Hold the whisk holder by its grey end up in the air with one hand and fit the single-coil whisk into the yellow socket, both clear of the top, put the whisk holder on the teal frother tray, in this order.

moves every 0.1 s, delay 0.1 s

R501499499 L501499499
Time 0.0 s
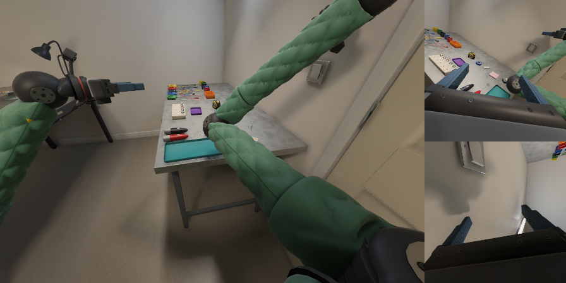C535 R598488406526519594404517523110e505569376 L435530377571511569570487430110e337612273

R501498499 L501497499
R501496499e497504498 L501495499e502499501
R502493499e497500498 L501492499e502496501
R502489499e497497498 L502488499e502492500
R501486499e497494498 L502485499e502489501
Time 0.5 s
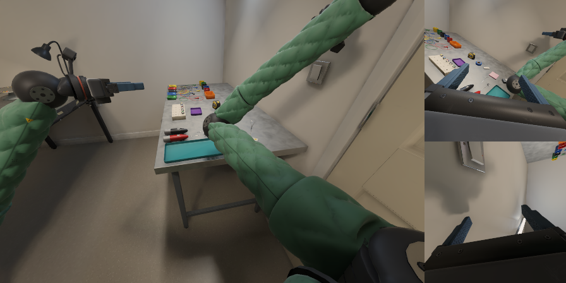C535 R598488406526520594404517523110e505569376 L435530377571511569570486430110e337612273

R501483499e497491498 L501482499e502486501
R501480499e497488498 L501480499e502484501
R502476499e497484498 L501476499e502481502
R502474499e498482499 L502474499e502479503
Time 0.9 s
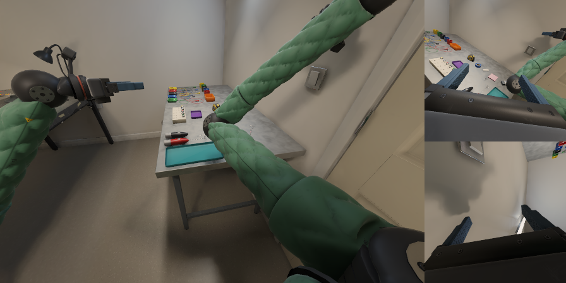C535 R598487406526520594404517523110e505569376 L435529377571511569570486430110e337612273

R502474499e498483499 L501474499e502479503
R501478499e497486498 L501477499e502481501
R501479499e496488498 L501479499e502482501
R501478499e497487498 L501478500e502482501
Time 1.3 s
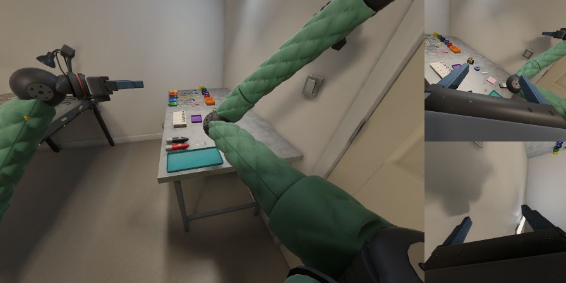C535 R598486406526520594404517523110e506568376 L435528376571511569570486430110e337611273

R502478499e497486498 L501478499e502482501
R502479499e497487498 L502478499e502482501
R501479498e497488498 L502478499e502482501
R501477498e497486498 L501477499e502481502
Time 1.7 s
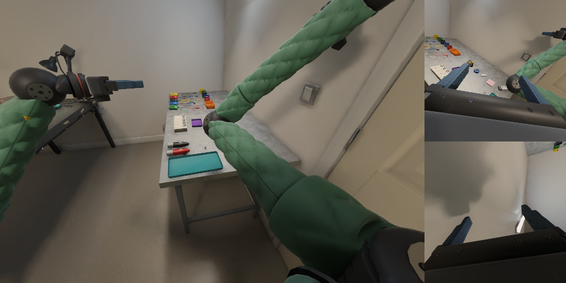C535 R599486406526520594404517523110e506568376 L435528376571511569570486430110e337611273

R502479499e496487498 L501479499e502483501
R502481499e496489498 L501480499e502484501
R501481499e497489498 L502480499e503484501
R501480499e497488498 L502479499e503483501
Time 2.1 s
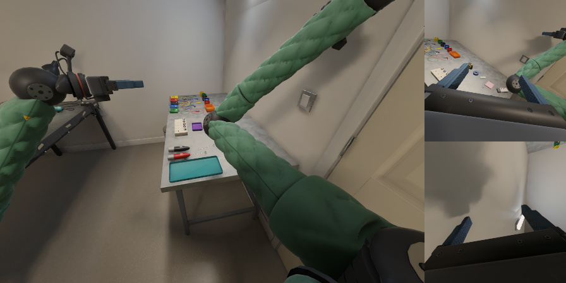C535 R599486406526520594404517523110e506567376 L435528376571511569570486430110e337611273

R502479499e497488498 L501478499e502482500
R502477499e497486498 L501476499e502481501
R502477499e496486498 L501477499e502481501
R501478499e496487498 L502478499e502482501
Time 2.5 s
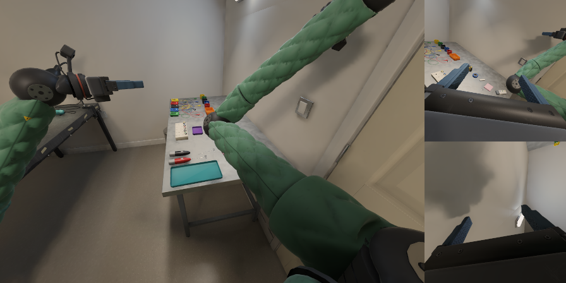C535 R599486406526519594404517523110e506567376 L435528376571511569570486430110e337610273

R501478499e496487498 L501478499e502482501
R501478499e496487498 L501478499e502482501
R502479498e497487498 L501478499e502482501
R502479498e497488498 L502478499e502482501
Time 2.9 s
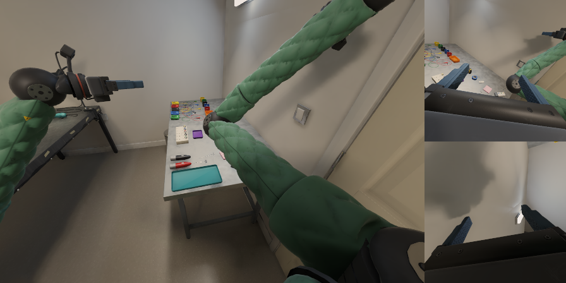C535 R598486406526520594404517523110e506568376 L435528376571511569570486430110e337611273

R502477499e497486498 L502476499e503481502
R502476499e496485498 L502476499e503480502
R502477499e496485498 L501476499e502480501
R502478499e496486498 L501477498e502481501
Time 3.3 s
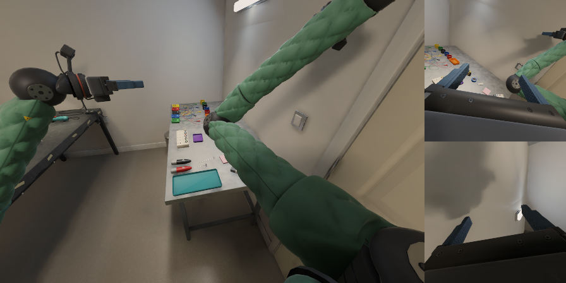C535 R599486406526520594404517523110e506568376 L435528376571511569570486430110e337611273

R501478499e496487498 L501478499e502482501
R501478499e496487498 L502478499e502482502
R502479499e497488498 L502478499e502482502
R502480498e497489498 L502479499e503483501
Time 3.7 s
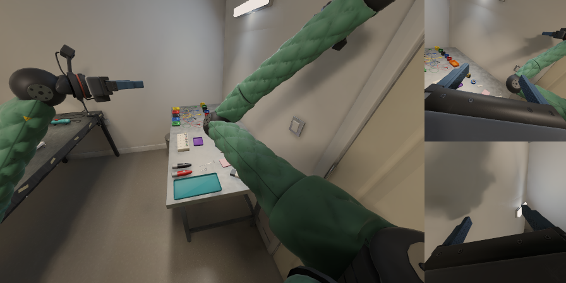C535 R599486406526520594404517523110e506567376 L435528376571511569570486430110e337611273

R502478498e496487498 L502478499e503482501
R502476499e496485498 L502476499e502481502
R502478499e496487498 L501477498e502482502
R501480499e496489498 L501479499e502483501
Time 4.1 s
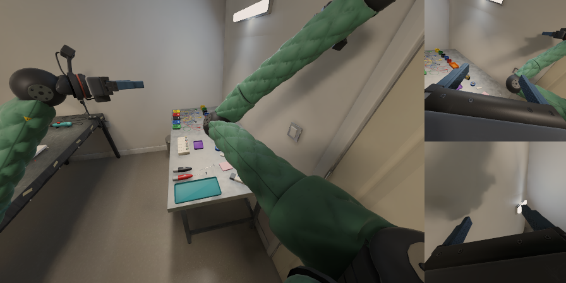C535 R599486406526520594404517523110e506566376 L435528376571511569570486430110e337610273

R501480499e496489497 L501479499e503483501
R502478498e496487498 L501478499e503481502
R502478498e497487498 L502478499e502482502
R502479499e496489498 L502479499e502483502
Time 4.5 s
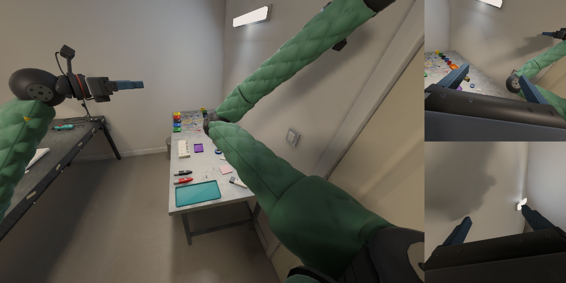C535 R599486406526520594404517523110e506568375 L435528376571511569570486430110e337611272

R502480499e496489497 L502479499e503484502
R502481499e496490497 L502481499e503484500
R502484498e495493496 L502483499e503485498
R502488498 L501487498e502489499
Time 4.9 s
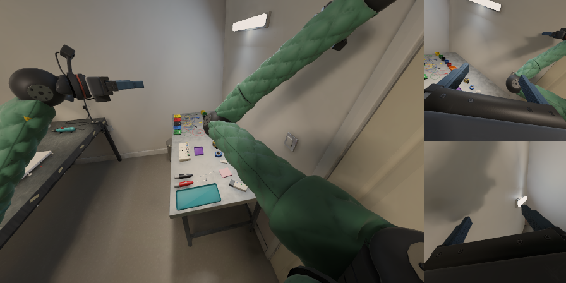C535 R599487406526520594404517523110e506567375 L435529376571511569570486430110e337611272

R502491499e496501497 L501490498e502494501
R502495499
L502495500
hold
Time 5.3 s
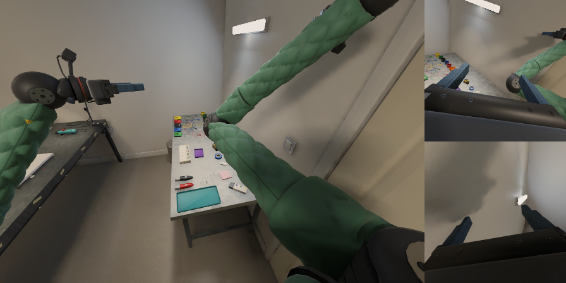C535 R599488406526519594404517523110e506569375 L435530376571511569570486430110e337612271

hold
hold
R501499499500500500460 L505504499500501501462
R501501499501500500460 L510513501500503502500
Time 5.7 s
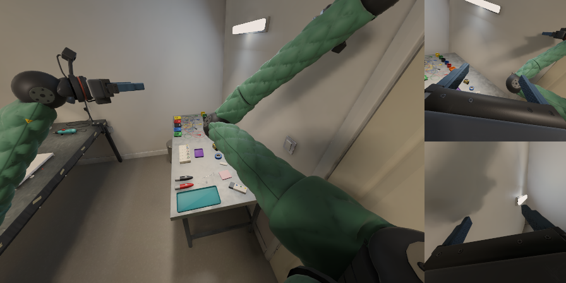C535 R599488406526520594404517523110e506569375 L435530376571511569570486430110e337612272

R500503501501500499460 L517526503500505503500
R499506502501501498460 L523536506500508505500
R497510504502501497460 L527543507500509506500
R496513505503501496462 L529546507500509506500
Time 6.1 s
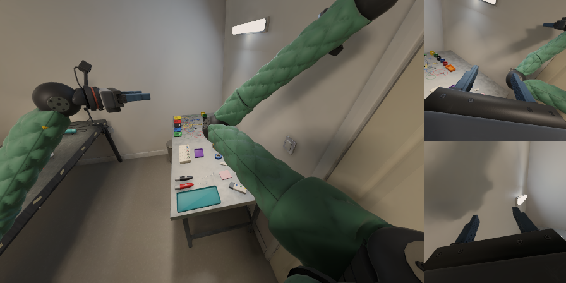C535 R598490407527518595405518524060e504574374 L442542378577515562564490424072e341619272

R495516506503501495500 L528546506500509506500
R494518507503501494500 L528547506500510507500
R492520508504501493500e492550483 L529547506500510506500
R491522509504502493500 L529547506500510506500
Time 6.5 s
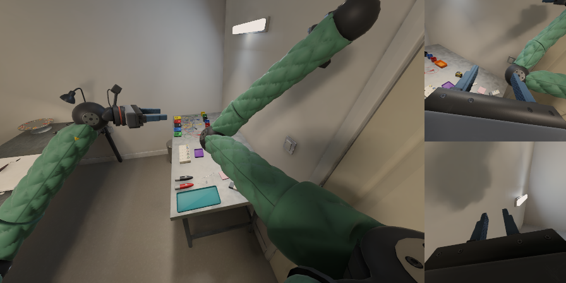C535 R595496409529512595406524526032e502584371 L452560381582521553555495417072e346624273

R492522509504502493500 L528546507500510506500
R491523509505501492500 L528548507500510507500
R491524509505501492500 L528548506500509507500
R491523509504502493500e497550474 L527546506500509506500
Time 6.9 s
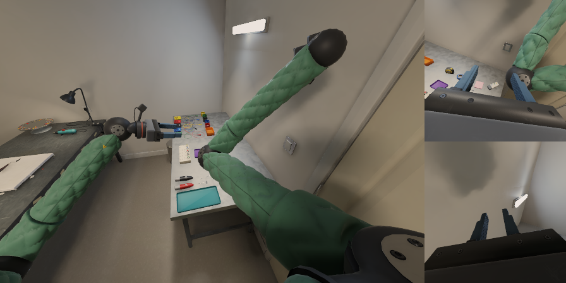C535 R591507414532503595410532530032e499604363 L464581384587528540542499409072e353631275

R491522509504502493500 L527545506500510506500
R491523509504501493500 L527546506500510507500
R490524509505501493500 L527548507500509507500
R490523509505501493500 L526547507500509506500
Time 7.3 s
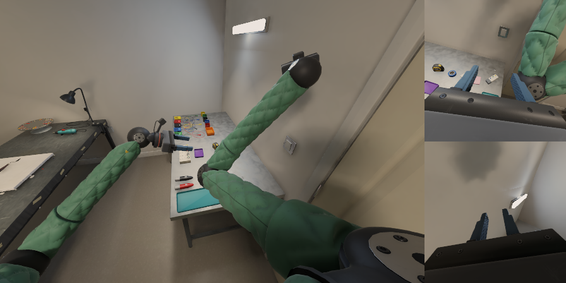C535 R586518419535493594415540534032e498626350 L477604388589537526527503404072e362637281

R490522508504501493500e504541470 L526546506500509506500
R489523508503500493500 L527546506500510506500
R490524507503499493500 L526547506500510507500
R489524506502497494500 L525546507500509507500e528507517
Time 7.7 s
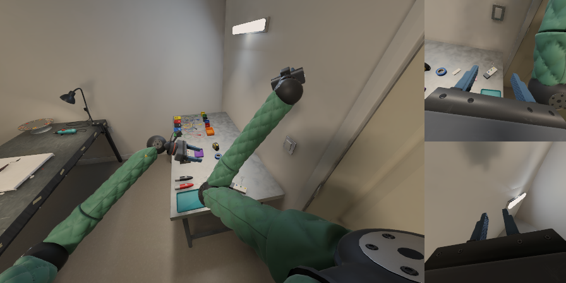C535 R581529423534484593420547537032e501642339 L488625391588545513513505401072e371640286

R488524505501496494500 L525546507500509507500
R488525504500495495500 L526547506500509506500
R488525504499494496500e515527477 L525546506500509506500
R487525503498493496500 L525546506500509507500
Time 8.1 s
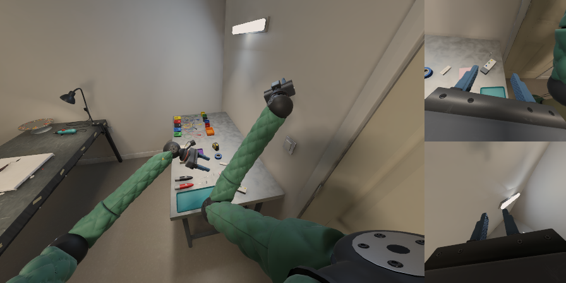C535 R576539425528481594422552534032e504651331 L497643394586552503500505400072e380642291

R486526502497491495500 L525547507500510507500
R486525501497491496500 L524545507500509506500
R486526500497491496500 L526544507501509506500
R485526500497490496500e521521480 L527539507501509506500
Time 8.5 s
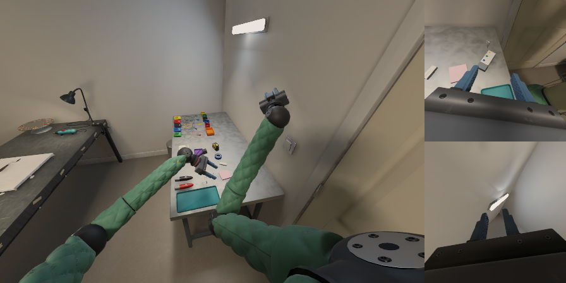C535 R570552427515484598422559521032e513663320 L509666398579560489484504401072e395642300

R485526500496490497500e524520481 L528532508501508506500
R485527500496490497500e523519481 L531529509500508506500
R486525500497491496500 L533526510500508506500
R487523500497492496500 L532524510501508506500
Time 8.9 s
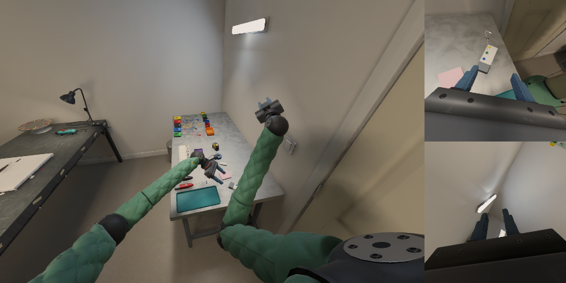C535 R564562428502488599423563509032e520670313 L520679401573565481473503404072e407640307

R488518499497493497500 L530522511501507505500
R490514499498494498500 L528521509500506505500
R493509499499496499500 L521514506500504504500
R495505498499497499500 L513508503501503502500
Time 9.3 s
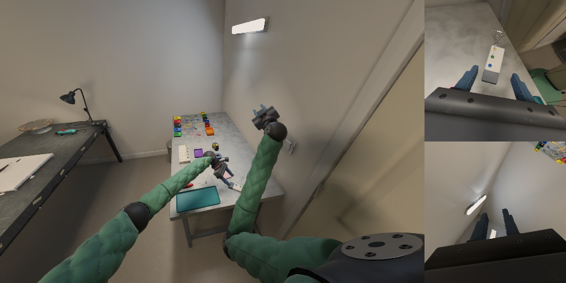C535 R559571428492492599425566499032e525675307 L533689406566570473462500408072e426635316

L504503500
R498498498 L501500499
hold
hold
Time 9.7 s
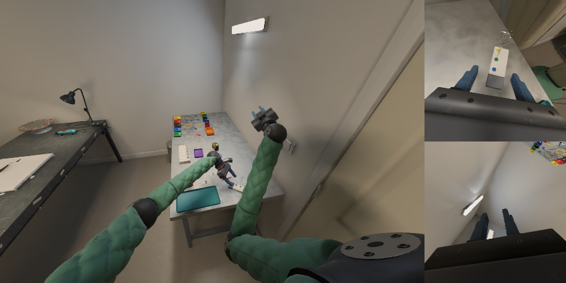C535 R558573428489493599426567496032e527676306 L536692407564572472459500409072e432633318

hold
R500498498 L500498498
hold
R499497497
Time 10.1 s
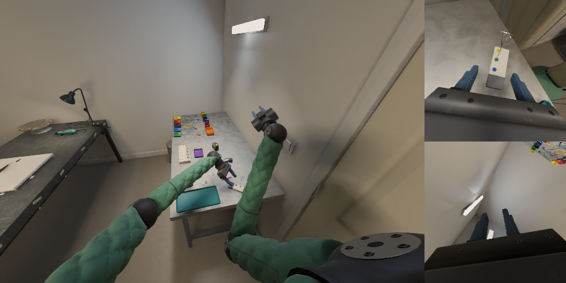C535 R558573428489493599426567496032e527676306 L536692407564572472460500409072e432633317

R498496496
hold
R499497498
hold
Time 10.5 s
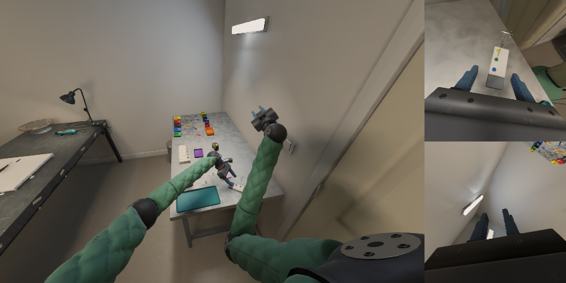C535 R558572428489493599426567496032e527675306 L536692407564572472460500409072e432634317

hold
L499501498500501501494
L498505497
L497512495500502500500
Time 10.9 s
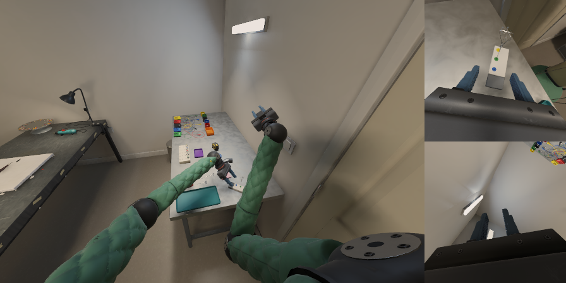C535 R558572428489493599426567496032e527675306 L536693407563572471459500409066e432633318

L496518494500502500500
L497518496500502500500
L498515497
L498509498
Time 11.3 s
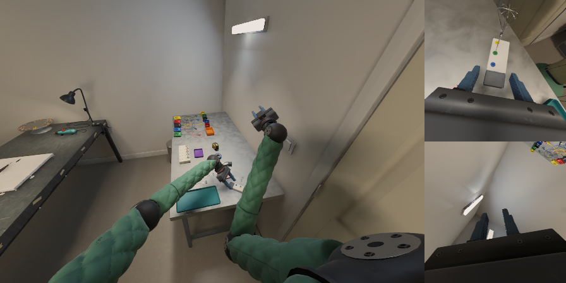C535 R558572428489493599426567496032e527675306 L535701406563572469456500410066e434635317

L499504498
hold
hold
L499498499501500500460
L499498499501500500460
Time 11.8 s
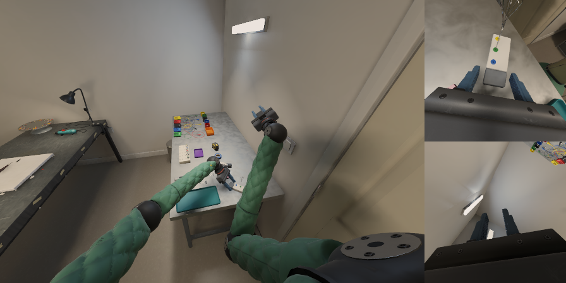C535 R558572428489493599426567496032e527675306 L535703405562572469456500410066e435635316

L500498499500500500460
L500498498500500500460
L500498498500500500490
L499498498500500500490
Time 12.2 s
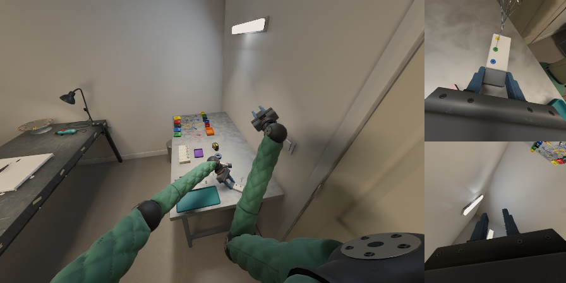C535 R558572428489493599426567496032e527675306 L535703406562572470456500410045e436635316

L499498499500500500490
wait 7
L499496497
hold
hold
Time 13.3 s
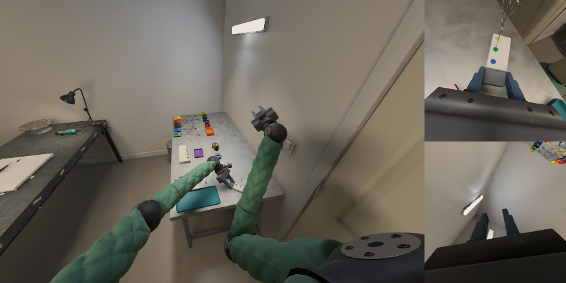C535 R558572428489493599426567496032e527675306 L535703405562572470456500410044e435635316

R495504498500498499500 L499494498
R491513498498495498500e514507491 L499490498
R484527498496490496500e525512483 L495484498500499500500
R478538498495486495500e532515478 L489480498500498500500
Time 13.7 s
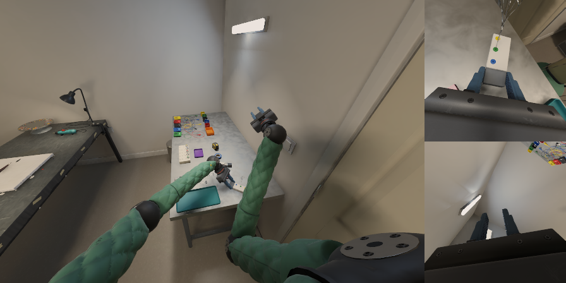C535 R556575428486495599427568493032e529677304 L535701405562572470456500410044e434635316

R473547499494484494500e536515475 L477479498500496499500
R472550499493483493500e538513477 L469479496500495499500e471505493
R472552499493482493500 L461480496500494499500e466505490
R472552499493481493500 L460480496500493500500e465504490
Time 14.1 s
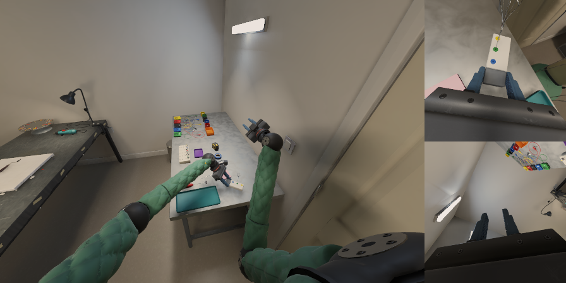C535 R546594428465505594436572472032e543683294 L526693405564572473461500408044e422636314

R473552499493482493500 L459481496500493500500
R475552499493482493500 L460481496500493499500
R475550499492482494500 L457483496499493499500
R477546498490484494500 L457486495499493500500
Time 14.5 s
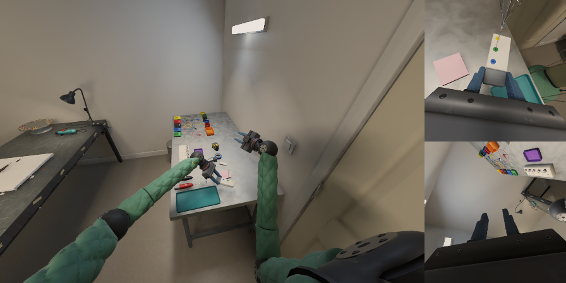C535 R535617428443519580454574451032e558686287 L510686404566572481471501404044e404638308

R477543499489485493500 L454490495500493500500
R478539499488486493500 L452492495500492500500
R480537499486486493500 L451495495500491499500
R481535499486487493500 L452495495500492499500
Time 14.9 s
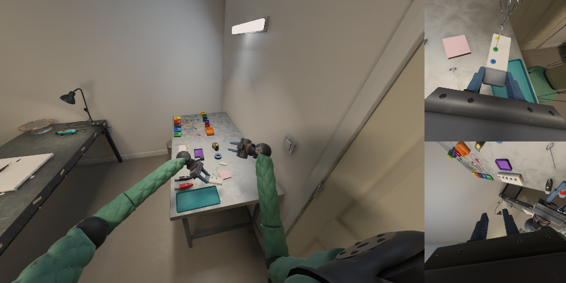C535 R525638429429538560476566429032e570684290 L488681402568572489484500401044e383638298

R482533499486488493500 L451495495500492500500
R482534499486488492500 L451494496500492500500e475500480
R482533498486487492500 L451495495500492500500
R482533498486487493500 L451496495500491500500
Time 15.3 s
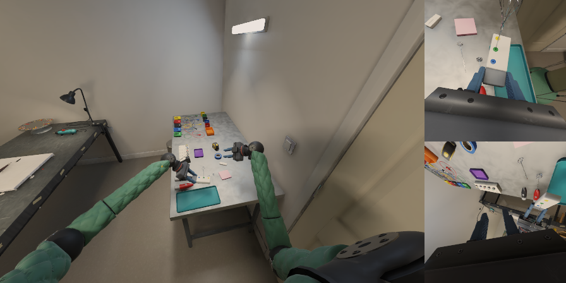C535 R518651429425553540493554416032e574681296 L471680401569572496494500400044e373638290

R482532498486488493500 L452495495500492500500
R482533499486488492500 L450495495500492500500
R481535499486489491500 L449494496500491499500
R479535499486490491500 L451496495500491499500
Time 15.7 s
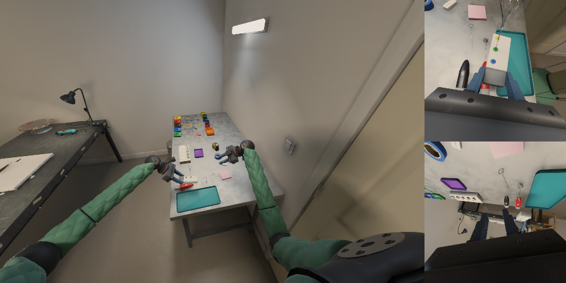C535 R511666429427567514515535407032e576677306 L450679399569573505507500400044e361637280

R477535501486491490500 L454496495500492500500
R477536501487492489500 L457496495500493500500
R479532501489493490500 L467496496500495500500
R483526501491494491500 L478496497500497500500
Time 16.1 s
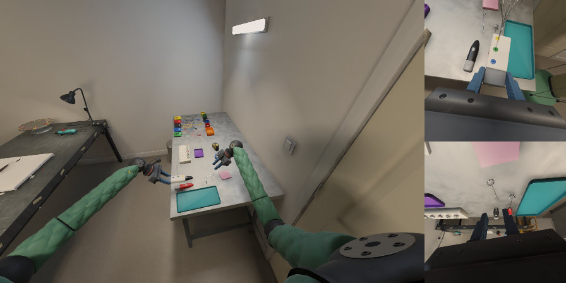C535 R502682429437577490531512406032e573672317 L431678398568572513518500402044e352635271

R489515501494497494500 L491497498
R494508500497499497500 L498498499500499500500
hold
hold
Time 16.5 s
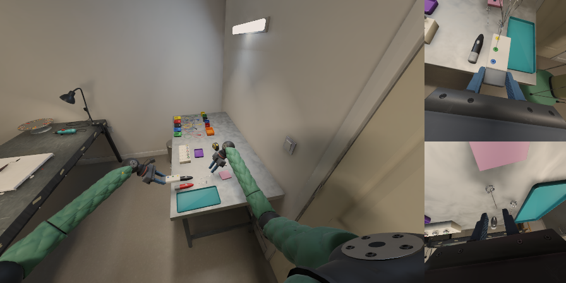C535 R497691430445581478537500407032e569668323 L426678397568572515522500402044e350634268

R500498499 L500498499
R500499499
hold
hold
hold
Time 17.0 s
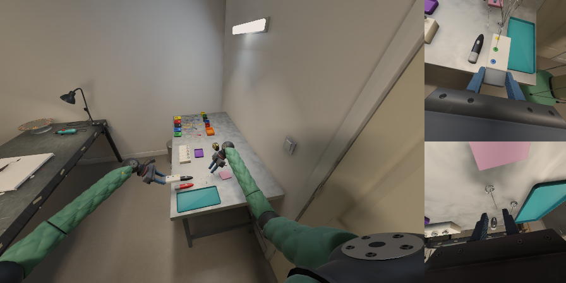C535 R496691430445581478536500407032e568668323 L426678397567572515522500402044e350634268

hold
R501498499 L501498499
R502498500 L502498499
hold
hold
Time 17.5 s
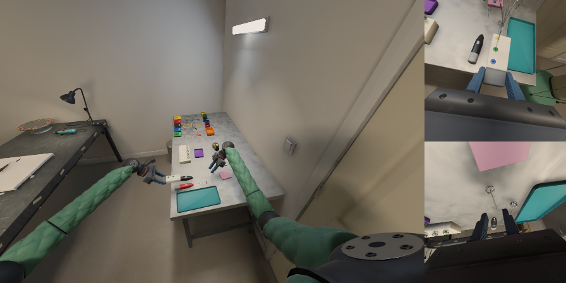C535 R497691430445581478536500407032e569668324 L426678397567572515522500402044e350634268

hold
R499503498500500500490
R498508498
R496516498
R496522498
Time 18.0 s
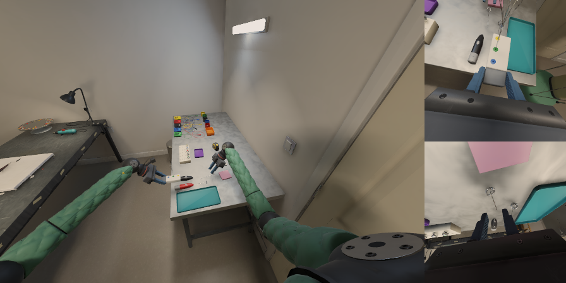C535 R496694430445581478536500407022e568669323 L426677397567572515522500402044e350634268

R497523498500501500500
R499519498
R499512499
R500505499
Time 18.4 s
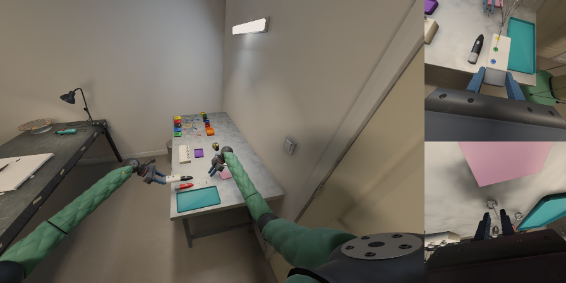C535 R495703429445580478536500407022e567670321 L426678397567572515522500402044e350634268

hold
hold
R500498499501500500478
hold
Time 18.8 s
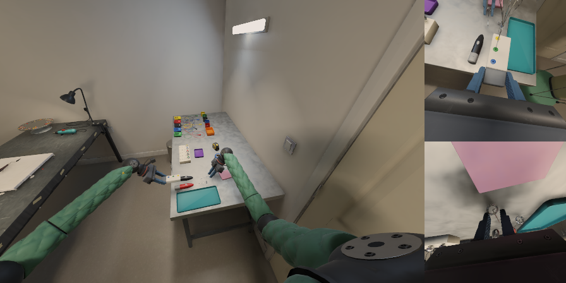C535 R495704430445581479536500407022e567670321 L426677397567572515522500402044e350634268

hold
hold
hold
hold
R501494499
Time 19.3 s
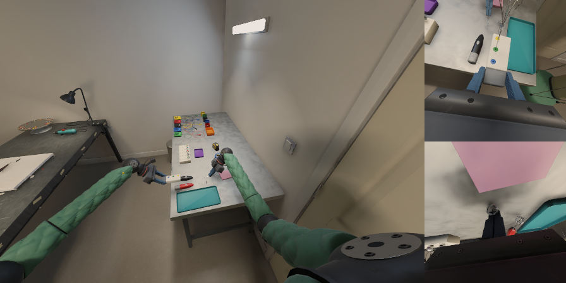C535 R495704430445581479536500407000e567670321 L426678397567572515522500402044e350634268

R501489499
R499482498502498499500
R497477497504496499500
R495474494507492499500
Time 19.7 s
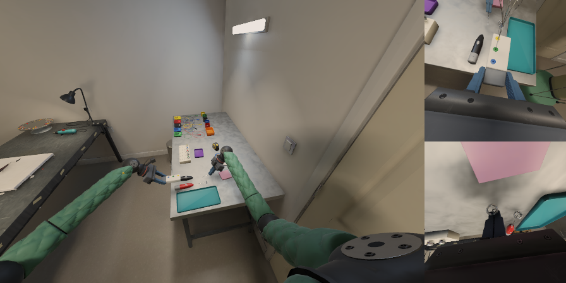C535 R495699429446582480538502407000e567670321 L426678397567572515522500402044e350634268

R493473492510489499500
R491473491513488498500
R491473491514487498500
R492474491514487498500
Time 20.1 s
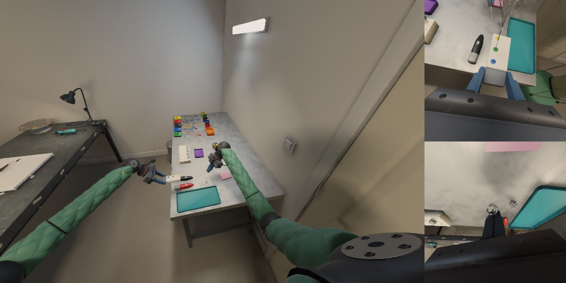C535 R491687426451586486554517417000e571669322 L426678397567572515522500402044e350634268

R491473492513486498500
R490473491513486498500
R491473492514487499500
R490474491514486499500
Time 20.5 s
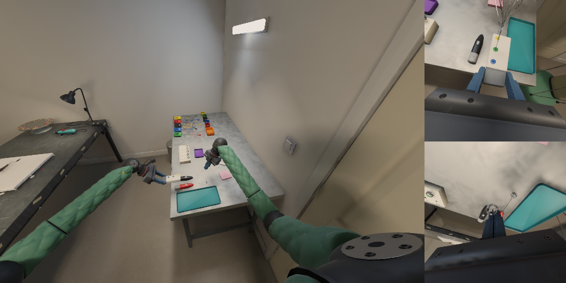C535 R487678423456589493568528432000e574668323 L426678397567572515522500402044e350634268

R490474491514486498500
R489477490514486498500
R489483490513487498500
R488487489513487498500
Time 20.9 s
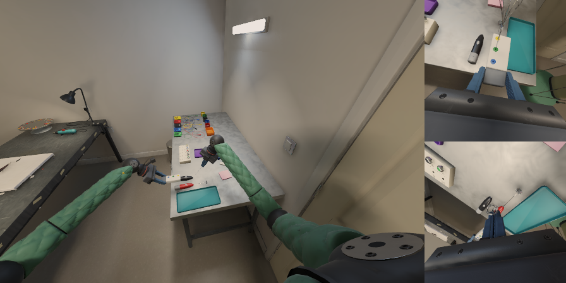C535 R483668420458591503580538454000e578666325 L426678397567572515522500402044e350634268

R488489489514487498500
R488490489514486499500
R487490489513486499500
R487490489513487498500
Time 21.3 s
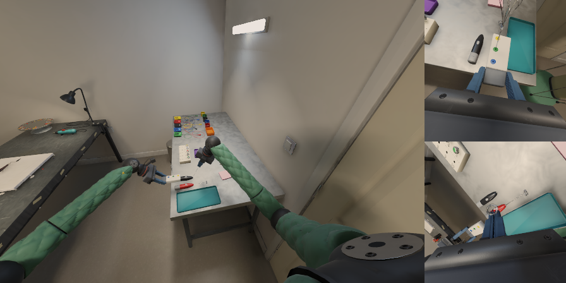C535 R477664415459590515589543482000e583664326 L426678397567572515522500402044e350634268

R487490488514487498500
R487490488514487498500
R486489488514486499500
R486489489514486499500
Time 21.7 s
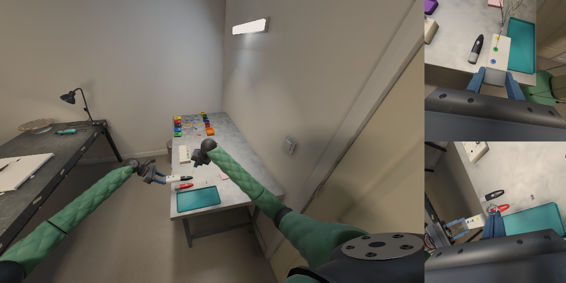C535 R471660410458587525591541509000e586663327 L426678397567572515522500402044e350634268

R487490489514487498500
R487490489514487498500
R486490488513486498500
R486489488513486498500
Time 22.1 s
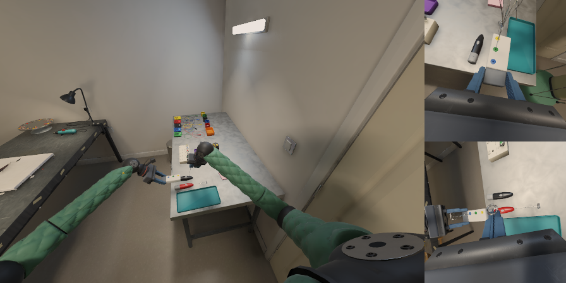C535 R466657407455583533588535531000e588662327 L426678397567572515522500402044e350634268

R486489488514487498500
R487489488514487499500
R486489488514486499500
R486489489514486498500
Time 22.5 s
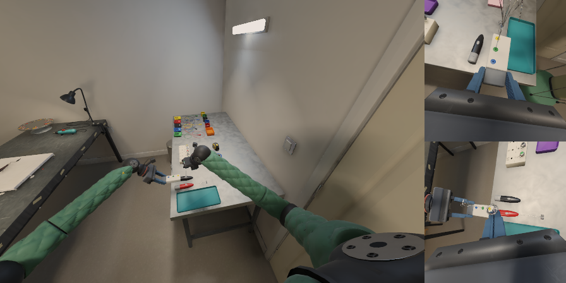C535 R460653402450577540581524554000e591660329 L426678397567572515522500402044e350634268

R485491490513487498500
R484494497512488499500
R481497504512489499500
R479501512510491499500
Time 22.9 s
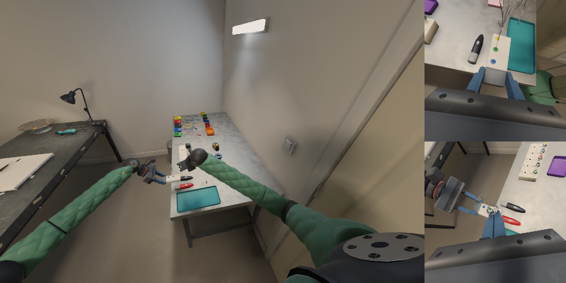C535 R452650401444570544568508573000e592657332 L426678398567572515522500402044e350634268

R479504516508492499500
R484503514506494499500
R491501509504496500500
R496500503
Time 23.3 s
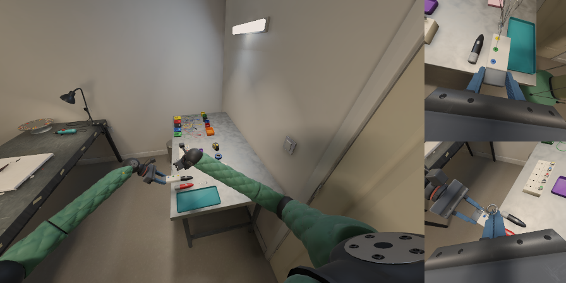C535 R445652406441567545561500579000e588655335 L426678397568572515522500402044e350634268

hold
hold
hold
hold
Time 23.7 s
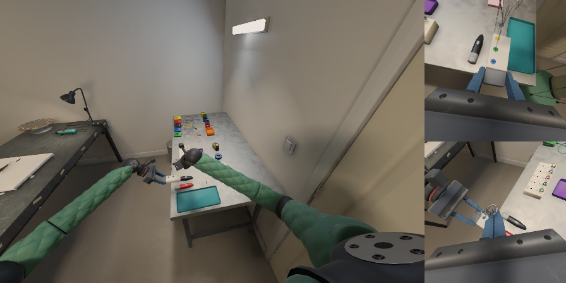C535 R444652407440566545561500579000e588655336 L426677397567572515522500402044e350634268

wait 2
R501499497
R501501495
R502503493
R502505492
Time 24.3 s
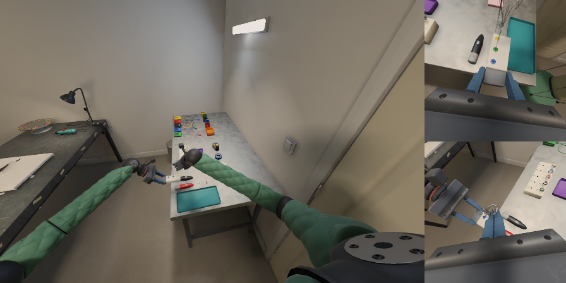C535 R444653406440566545561500579000e588656335 L426678397567572515522500402044e350634268

R501505494
R500503498
hold
R501499499
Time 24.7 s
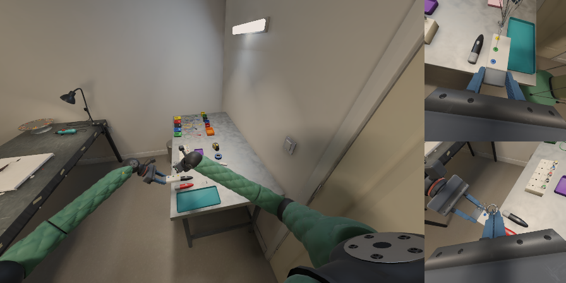C535 R445655404440566545561500579000e589657334 L426678397567572515522500402044e350634268

hold
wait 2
R500501499501500499500 L500498499501500500500
R500504499 L500499499501500499500
R501506499
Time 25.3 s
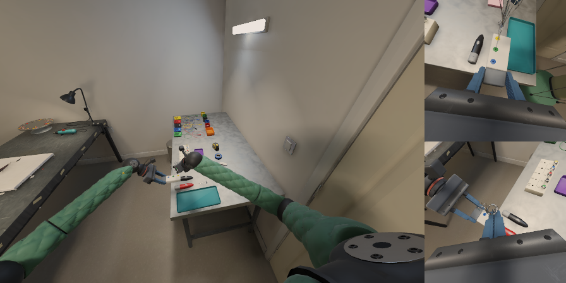C535 R445655404441567546561500579000e589657333 L426677397567572515522500402044e350634268

R501506499500501500500
R501505499500506500500 L501498499501500499500
R501505499500511500500
R500505499500515500500 L501497499501500498500
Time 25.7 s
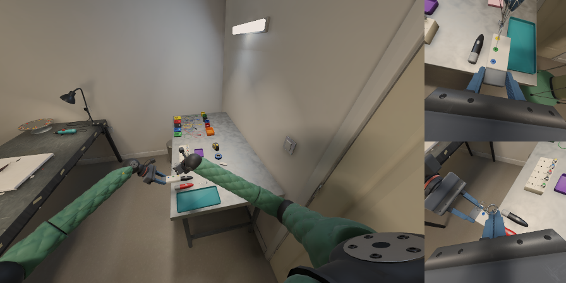C535 R445658404443566549565500576000e586660330 L426678397568572516522501402044e350635268

R500504499500518500500
R500503499500519500500 L501498499501500497500
R500503499500519500500
R501502499500520500500e469512490
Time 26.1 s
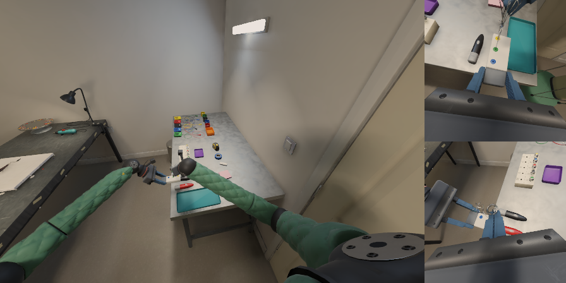C535 R445660404457566562582500557000e577667324 L426679397568571516522501402044e350635268

R501501499500520500500
R501502499500519500500
R501502499500517500500 L501497499501500497500
R501502499500504500500
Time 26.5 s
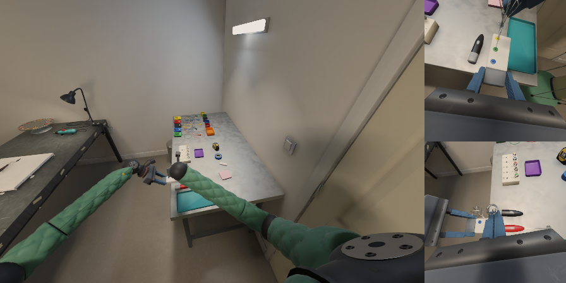C535 R445660404474566570593499536000e568670321 L426679397568571516522501402044e351635268

R501502500499490500500 L502496500
R503502500499483500500
R503502500499481500500
R502502499499480500500e527485516
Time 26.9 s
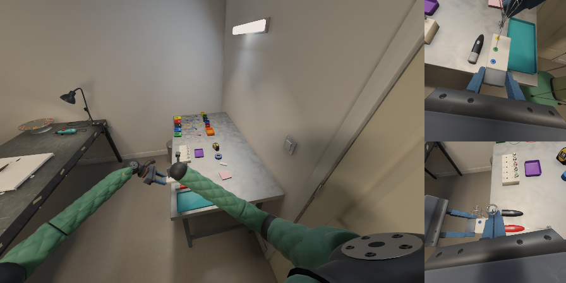C535 R445660404467566568590499545000e574669322 L426679398569571516522501402044e351635268

R501501499499480500500
R500501499500480500500
R500501499500480500500 L500497499
R501501499499481499500
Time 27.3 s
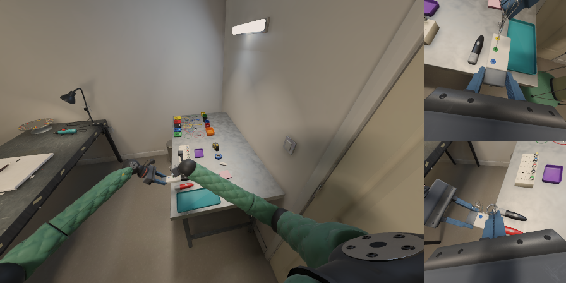C535 R445661404449566556573499568000e585662328 L426679398569571516522501402044e351635267

R501501499499482499500
R501500499500488500500
hold
hold
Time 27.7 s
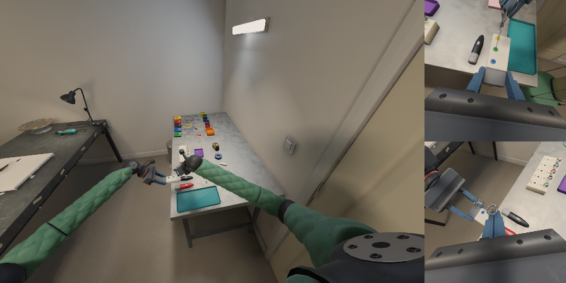C535 R445661404439566544558499581000e590657332 L426679398569571516522501402044e350635267

hold
R500498499 L500495498500500500500
R501496499 L500494499499500501500
R501496499 L500495499499501501500
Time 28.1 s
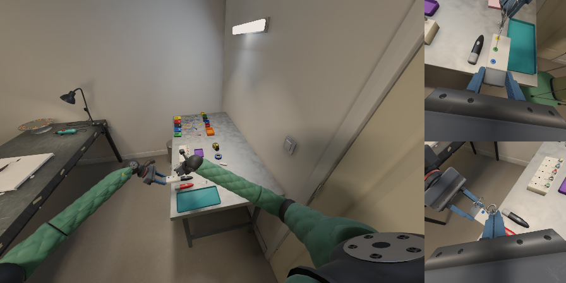C535 R445661404439566544558499582000e591657333 L426678397568571516522501402044e350635267

R501497499
hold
hold
R501497499 L501498499500499501500
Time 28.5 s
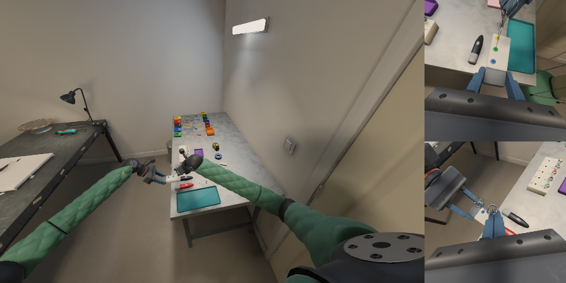C535 R445660404439566544558499582000e591657333 L426677397568572515521500402044e350634268

hold
L500499499
R500498499500500500514
R500499499
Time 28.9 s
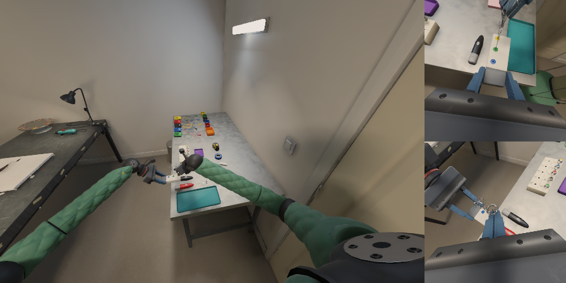C535 R445660404439566544558499582000e591657333 L426677397568572515522500402044e350634268

R501500499 L501499499500500500500
L501498499
hold
R503499497
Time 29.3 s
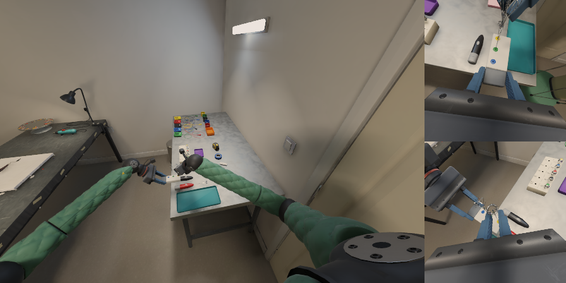C535 R445660404439566544558499582014e591657333 L426678397568572515522500402044e350634268

R506499495
R512499491
R515497487 L502498499
R516492483 L506499496
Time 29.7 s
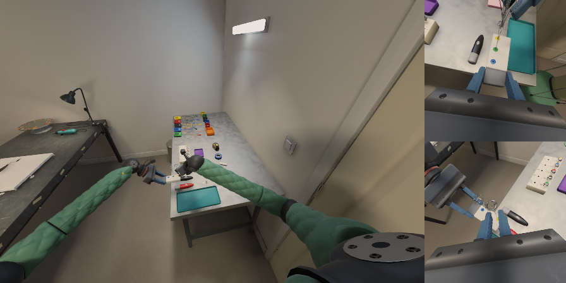C535 R447660402439567544558499582014e594657332 L426678397568572515522500402044e350634268

R515484481500500500522 L513501492
R510473479 L524505487
R506464478 L534508482
R503458477 L541510477
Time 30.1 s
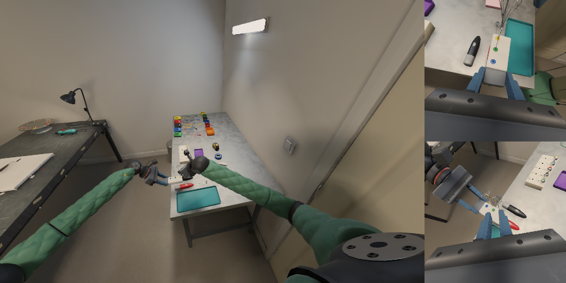C535 R453654395439566544558499582027e599656330 L431679395568572515522500402044e350636267

R503456476 L542509477
R503457477e494491515 L543510476500499500500e514517497
R503460479e494490515 L542512477
R502470484 L537516480
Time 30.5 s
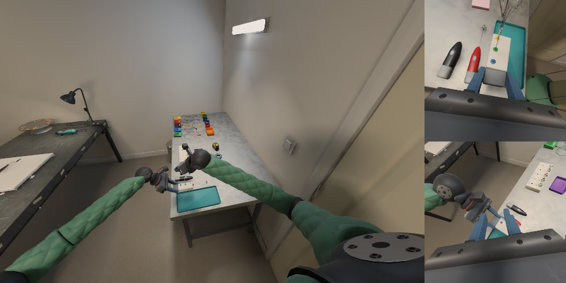C535 R454636386439566544558499582036e599653334 L449684386568572516522500403044e354642264

R501480489 L530521484
R500491494 L521526488
L512527492
L507523495
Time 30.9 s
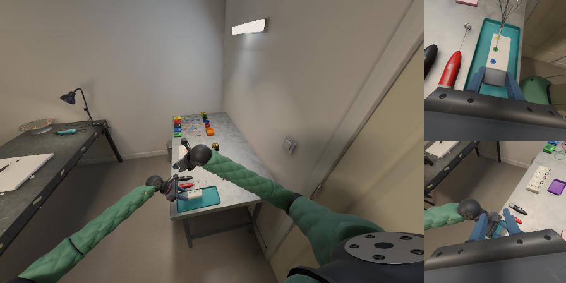C535 R455628381439567544558499582036e597651337 L462695379567572516523500403044e360649262

L503517497
L501510498
R500498498 L500504499
hold
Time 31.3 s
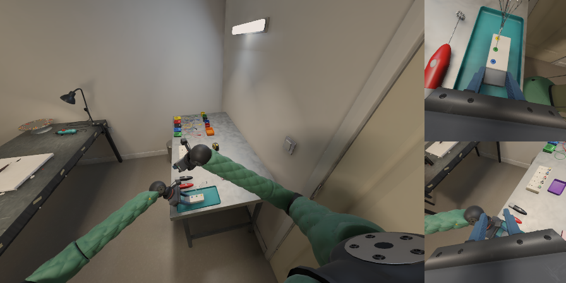C535 R455628381439567543558499582036e597651337 L464702378568572516523500403044e361651261

hold
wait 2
L499498499
R499499499 L498498499
hold
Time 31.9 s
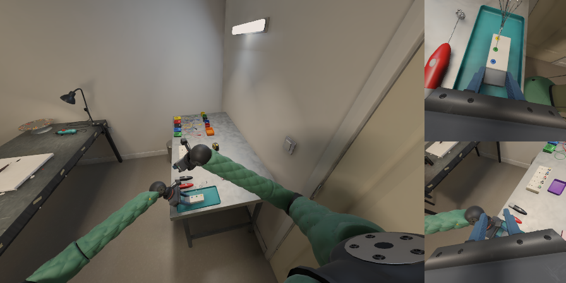C535 R455628381439567543558499582036e597651337 L463702378568572516523500403044e361651261

hold
hold
L500499499500500500520
hold
hold
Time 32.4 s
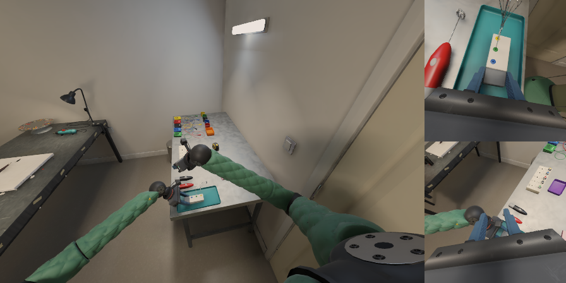C535 R455628381439567543558499582036e597651337 L463702378567572516523500403064e361651261

hold
L499496498
L497493498
L492486497
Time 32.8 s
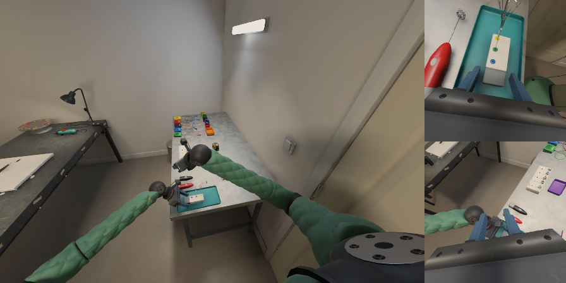C535 R455628381439567543558499582036e597651337 L463701378568572516523500403064e361651261

L486479496
L480471494
L475465493
L473460492
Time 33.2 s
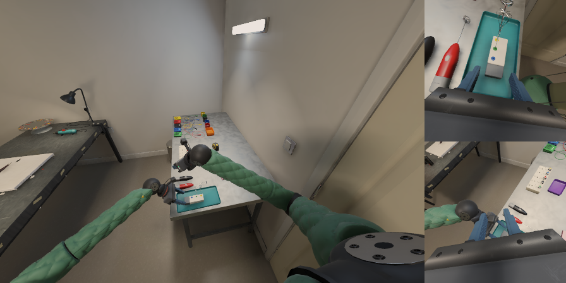C535 R455628381439567543558499582036e597651337 L455690376567572516523500403064e354645258

L471459492
L476465493
L483476495
L491485497
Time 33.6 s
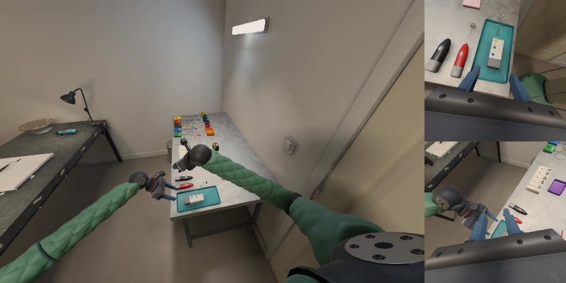C535 R455628381439567543558499582036e597651337 L445677374567572516523500403064e347640255

hold
L500497499
hold
hold
hold
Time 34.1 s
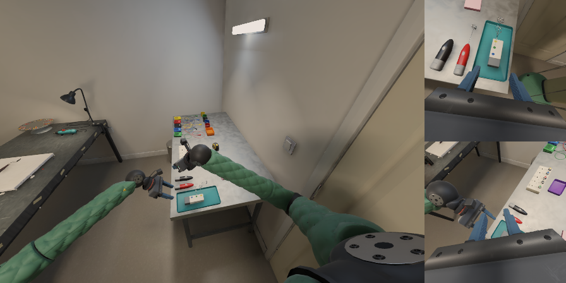C535 R455628381439567543558499582036e597651337 L444675373568572516523500403064e345638254

hold
L502499499
hold
L501499499
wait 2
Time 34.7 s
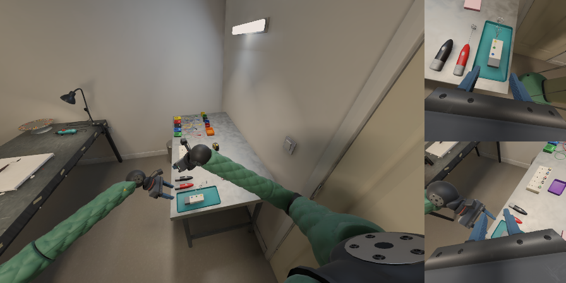C535 R455628381439567543558499582036e597651337 L444675373568572516523500403064e345638254

hold
hold
hold
hold
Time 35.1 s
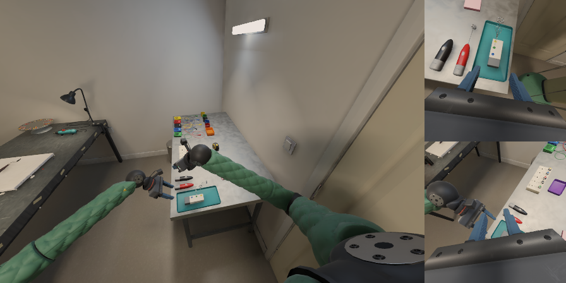C535 R455628381439567544558499582036e597651337 L444675373568572516523500403064e345638254

hold
hold
hold
hold
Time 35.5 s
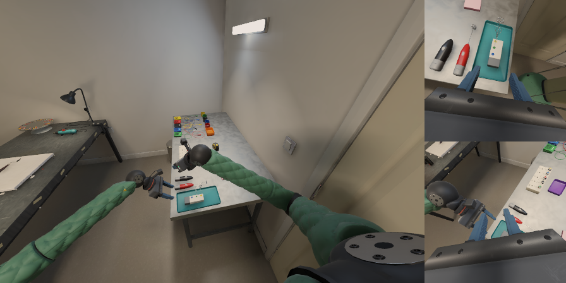C535 R455628381439567544558499582036e597651337 L444675373568572516523500403064e345638254

done
